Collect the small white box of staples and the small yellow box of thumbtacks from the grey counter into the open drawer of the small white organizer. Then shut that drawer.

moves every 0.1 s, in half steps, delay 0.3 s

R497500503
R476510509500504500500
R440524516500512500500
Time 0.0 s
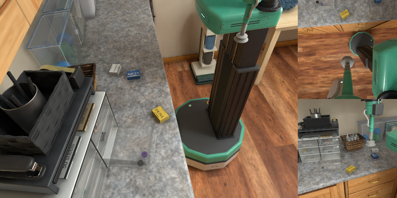C549 R564607403500600501489499599040e562495470

R412536523500516500500
R400542528498518499500
R397544531500520500500
R397544535499520502500
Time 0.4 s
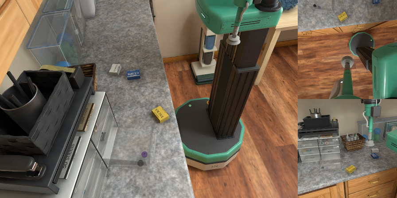C549 R554611406500600501496499600040e561495469

R399544536499520502500
R400546540499520502500
R400544540501518504500
R401544543501518504500
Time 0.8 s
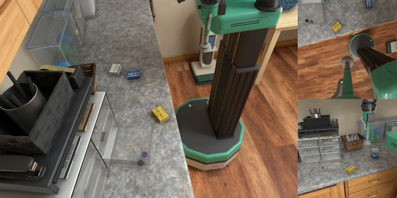C549 R530622413502600501513499599040e554496464

R402544545499520504500
R402544547499520502500
R404544548501520503500
R405544550501520503500
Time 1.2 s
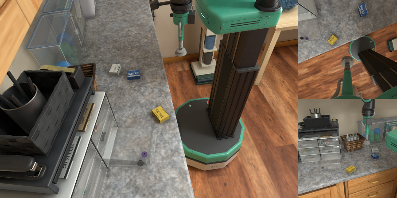C549 R513630421502600500525499597040e544500460

R408544554501518504500
R409544556501518504500
R409544558501520503500
R411542559501520503500
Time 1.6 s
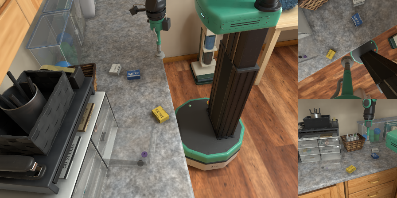C549 R490641432502600500540499592040e529506458

R412542561501520503500
R416542562501520503500
R417542565501520503500
R419540566501518504500
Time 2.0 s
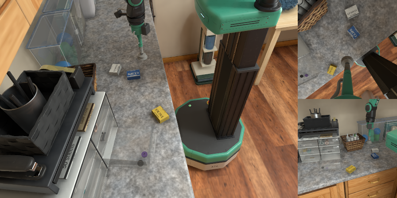C549 R474649443502600500551499586040e514515461

R420540568499518504500
R422540569499520502500
R421540571501520503500
R423540573501520503500
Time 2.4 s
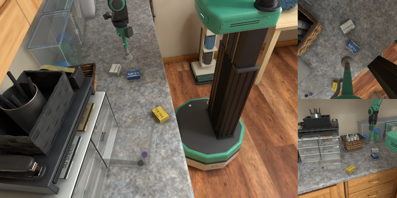C549 R456659457501600500563500578040e501525468

R427538573501518503500
R433536568501518503500
R452526549501512503500
R479510525499506502500
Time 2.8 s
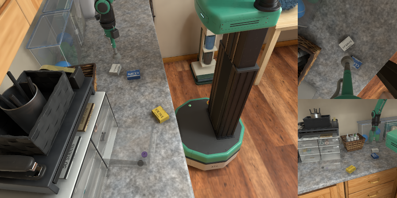C549 R439668471501600500573499568040e491539476

R498500506
hold
hold
hold
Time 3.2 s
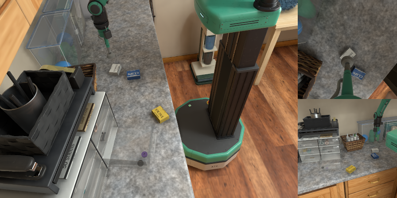C549 R433671478501600499577500563040e488545480

hold
R503498503
hold
hold
R502502501500500500460
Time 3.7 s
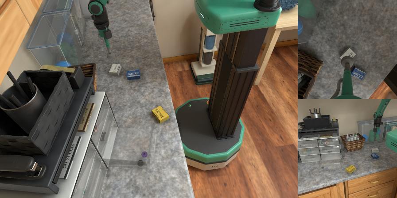C549 R433671478500600500577500563040e488545480

R504522499
R507548498
R509568499
R504570499
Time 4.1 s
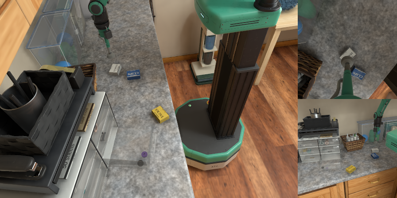C549 R434674478501600500577500563000e488546479

R504558501
R501542503
R501528503
R502520501
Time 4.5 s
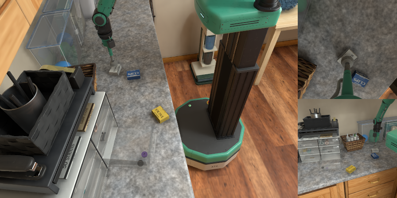C549 R434688477501600500577499563000e485557479

R499510502
R499506502
R497506501500500500500
hold
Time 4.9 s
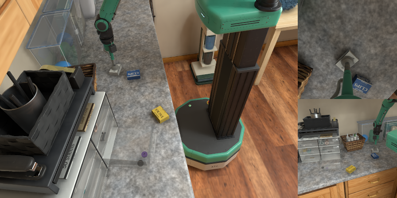C549 R435691477500600500577500563000e484561479

hold
R496484501
R496460501
R500434494
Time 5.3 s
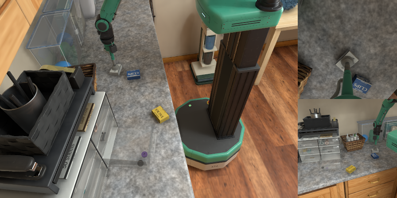C549 R435691477501600500577500563000e484561479

R507420485
R513416468
R518426451
R520440446
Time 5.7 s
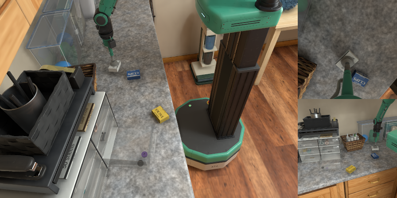C549 R435679476499600500577501563000e487550478

R519454449
R512476470
R503492491
R497500501
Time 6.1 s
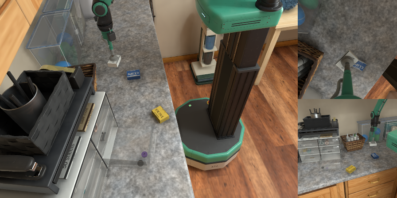C549 R440664464500600500577500564000e492538472

hold
hold
hold
R496502501
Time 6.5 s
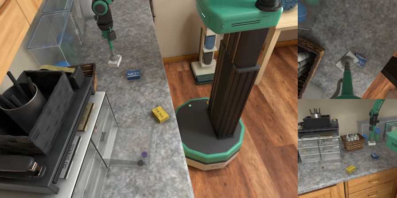C549 R441664463500600500577500563000e493537471

hold
R495502503
hold
hold
hold
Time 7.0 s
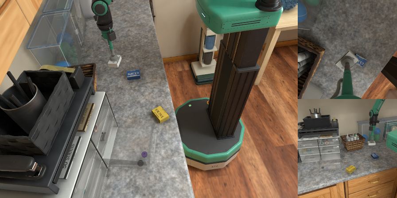C549 R440664463500600500577500564000e493537471

R509500473
R522498442499498502500
R534496418
R537494409498496499500
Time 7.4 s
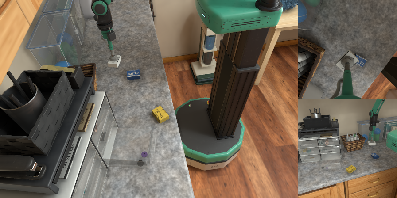C549 R441664462500600500577500563000e493537470

R541494404498496499500
R541496404497496501500
R539496403
R539494403497498501500
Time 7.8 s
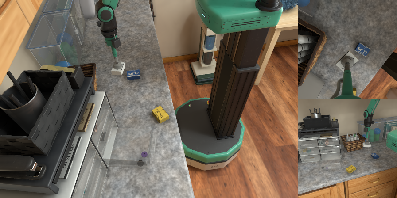C549 R450663440499600500575501566000e498534459

R538494401496496499500
R536494400496496499500
R529494400
R527496400497498501500
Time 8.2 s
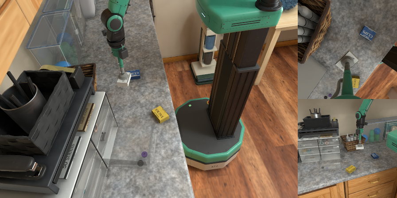C549 R458662422498600499574502567000e503533448

R522496398
R514494395496498501500
R504494394496498501500
R493498394495500503500
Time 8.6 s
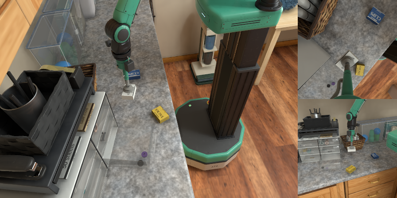C549 R464661398497600498573504568000e508536437

R482506397495500503500
R476520401
R480550422
R484578446
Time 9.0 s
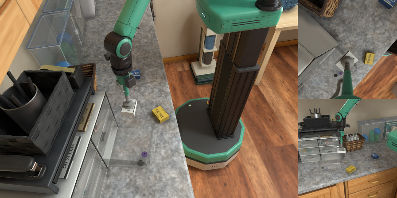C549 R463661376496600496573506568000e510547428

R491588472
R493582489
R495566496
R494550498
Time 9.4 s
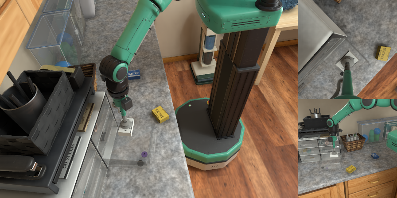C549 R461676366496600496573506568000e509570422

R494534498
R496524499
R497512497
R497506497
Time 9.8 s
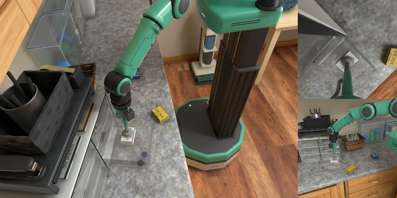C549 R460685366496600495573507568000e510581422

R496502499501500498500
R498502499
hold
R497502497500500500530
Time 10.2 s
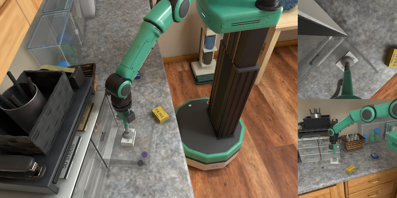C549 R460687366496600495573507568000e510583423

hold
hold
hold
R500496500
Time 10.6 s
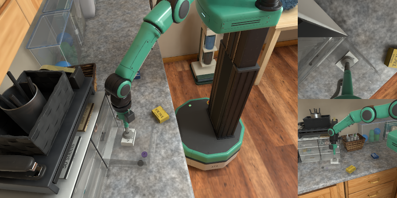C549 R460687366496600495573506568000e510584423

R507482504500498500500
R513466506500494500500
R523442508502490501500
R532426511503484499500
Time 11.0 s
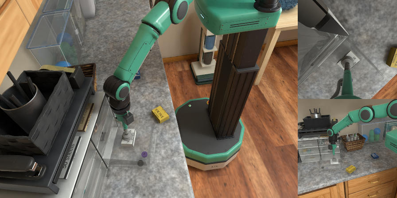C549 R460686365496600495572506569040e510581422

R550432527503478499500
R565452551505474497500
R574472569505470497500
R577492579505468497500
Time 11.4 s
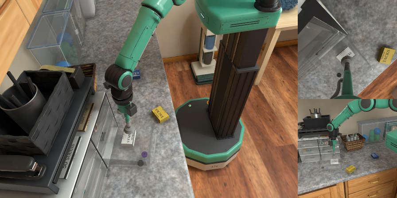C549 R466674368497600496564505577040e512561422

R578502583505466497500
R576504582505466497500
R569502572503472497500
R556502559503478497500
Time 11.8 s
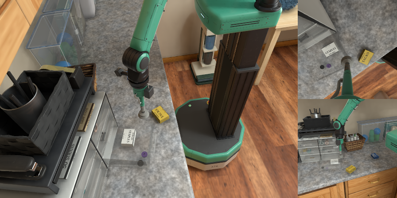C549 R484671385499600498542502591040e517542426

R533500534503486499500
R512500515
hold
hold
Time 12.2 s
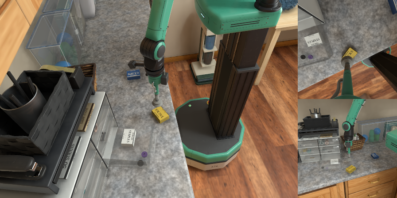C549 R493671395500600499529501596040e520535429

hold
hold
R503498503
R503496503
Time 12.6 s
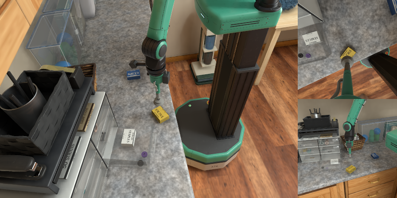C549 R493671395500600500529500596040e520535429

R504496501
hold
hold
hold
R501524504500500500460
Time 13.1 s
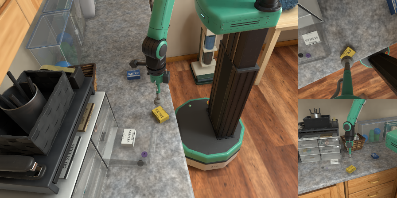C549 R494671395500600500529500596040e520535429

R501550504
R503568505
R499570502
R501558503
R499540502
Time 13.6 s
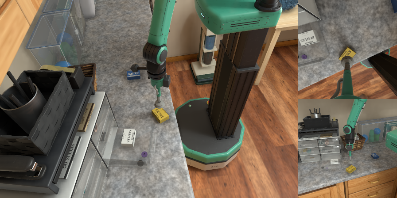C549 R494682395500600500529499596000e518542426

R501526503
R503520503
R500510500
R498506499
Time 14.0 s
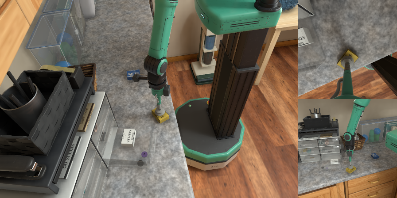C549 R494691396500600500529500596000e516550424

hold
hold
R498486499
R498464499
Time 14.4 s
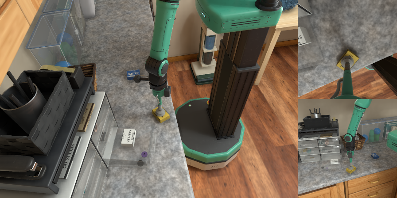C549 R494691396500600500529500596000e516552424

R496440494500508500500
R492424491501514498500
R486418478501518498500
R479422470501520498500
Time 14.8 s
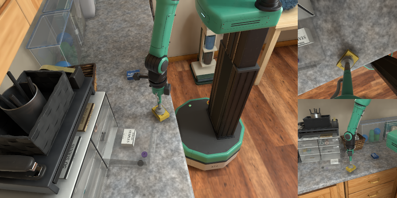C549 R494684395500600500531500595000e517546425

R475434462501518498500
R473448461500516500500
R483472475
R493490489
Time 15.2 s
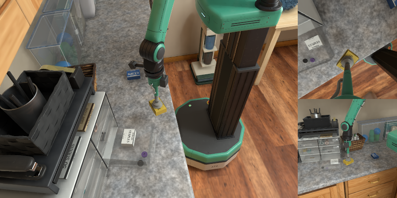C549 R490668389500600500543500590000e520537428

hold
hold
hold
hold
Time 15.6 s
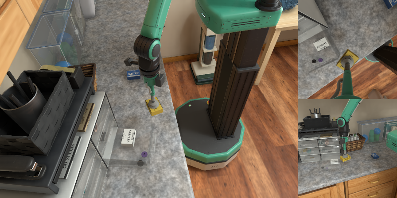C549 R488664386500600500547500588000e520536428

R496502499
R494504498
hold
hold
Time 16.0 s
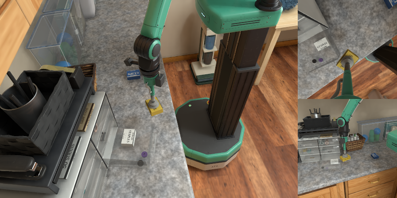C549 R488664386500600500547500588000e520536428

hold
R486498478500516500500
R471496454500530500500
R464496444500536500500
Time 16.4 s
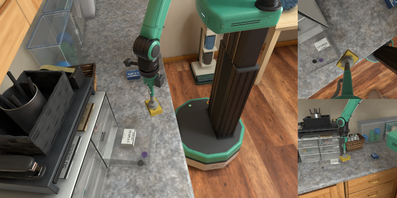C549 R488665386500600500548500588000e520536427

R466498444498538499500
R466502444497538501500
R467510447497536501500
R470530452497528501500
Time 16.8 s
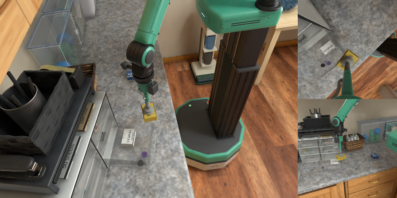C549 R481664374500600500570500572000e518544424

R474548459498518499500
R482570473498508499500
R488580485
R495574496
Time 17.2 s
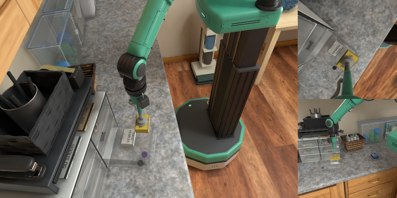C549 R476669366500600500581501559000e516558419

R497556497
R497538497
R498526499
R496512499
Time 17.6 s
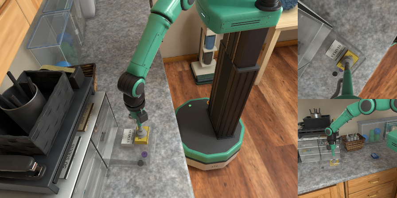C549 R475685364500600499581501558000e515573418

hold
R498502499
hold
hold
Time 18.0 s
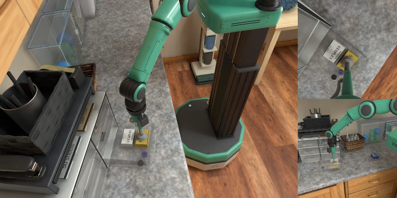C549 R475687364499600499581501558000e515576418

hold
R498502499502502501530
R498498499
R498486499502500501500
R496468499499498502500
R500454500499490508500
R508442503499480516500
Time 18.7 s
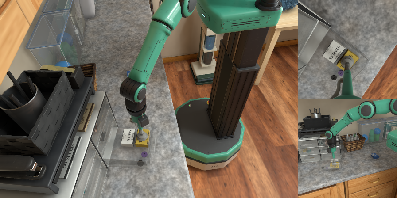C549 R475687364499600499582501557040e515575418

R518444502499474521500
R525448494499472523500
R534462486501472523500
R542472480502472524500
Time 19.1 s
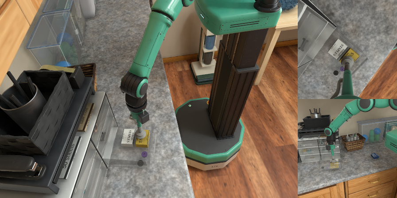C549 R475678363491600498575508565040e519559417

R549484479504472525500
R550490477504472525500
R551500479504474525500
R549506479504474527500
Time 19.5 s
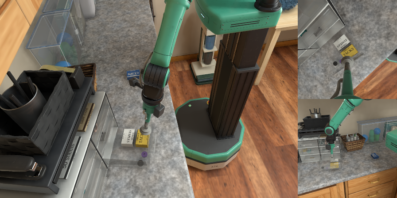C549 R484670359472596495555520581040e529550415

R542522482506474525500
R531532483508474526500
R518544491510474527500
R505550497510476527500
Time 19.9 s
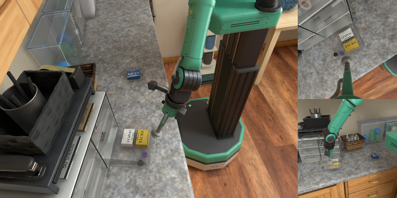C549 R494672354457590491534525591040e539551411

R497554501510476527500
R495550503509478524500
R497530503505486516500
hold
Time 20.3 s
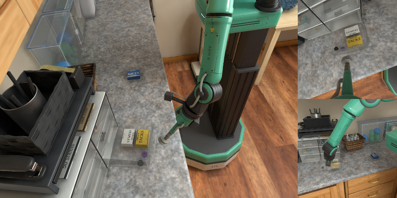C549 R495683352442581489512522597040e546564408

hold
hold
hold
hold
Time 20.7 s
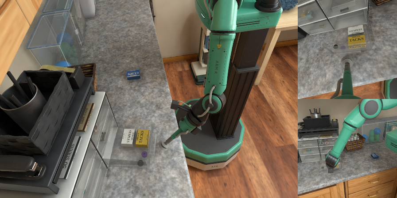C549 R495687352437577487504520598040e547569407

R501496504
hold
R501496504
R501498504
hold
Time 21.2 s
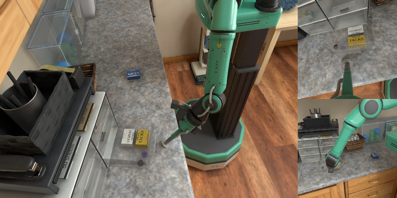C549 R495686352437577487504520598040e547569408

hold
R488498504
R473498506
R460498507
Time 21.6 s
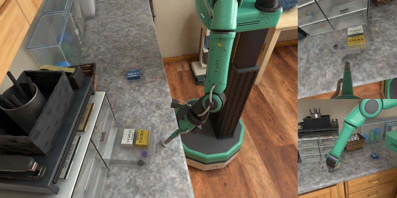C549 R495686353437577487504520598040e547568408

R453500507
R442498508
R435498510
R429498512e458510507
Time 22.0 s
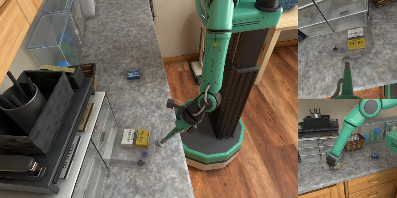C549 R488686353437577487504520598040e543569409

R424500512e456512504
R422498512
R427498511
R433498511
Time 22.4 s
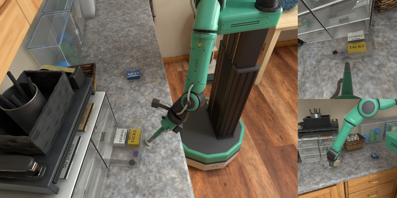C549 R475686355437577487505520598040e534570410

R439498511
R448498510
R457498509
R468498506
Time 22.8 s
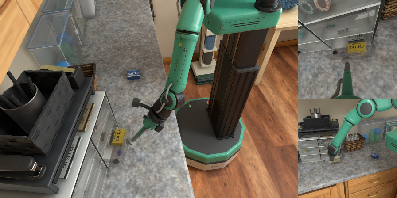C549 R458686357438577487504520598040e526574413

R475498504
R482498504
R484496505
R490498505
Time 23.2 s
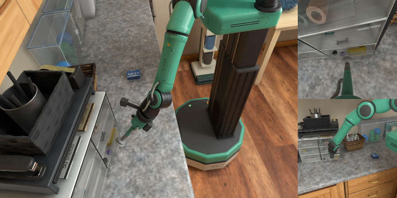C549 R451687358438577487505520598040e522576415

hold
hold
hold
R525476500
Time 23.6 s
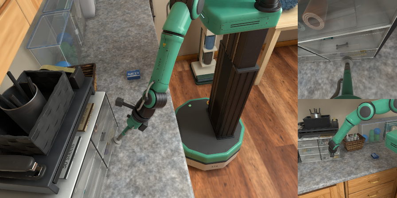C549 R448687358438577487504520598040e521577415

R549454498
R572434493
R582430494
R576432494
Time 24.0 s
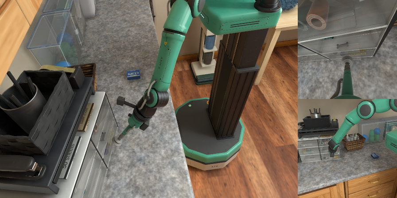C549 R453682357437577487504520598040e523571414

R562448498
R535470501
hold
hold
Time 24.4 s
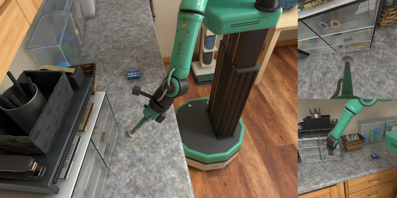C549 R469668356437577487504520598040e532556413

hold
hold
hold
hold
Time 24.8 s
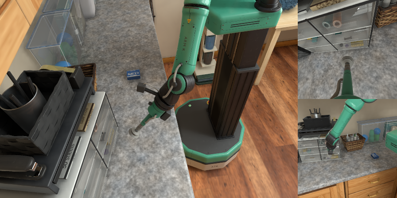C549 R469668356437577487504520598040e533555413

hold
hold
hold
R501498503
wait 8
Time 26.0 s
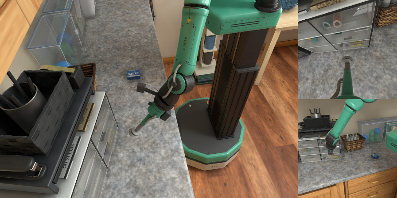C549 R469668356437577487504520598040e533555413

done
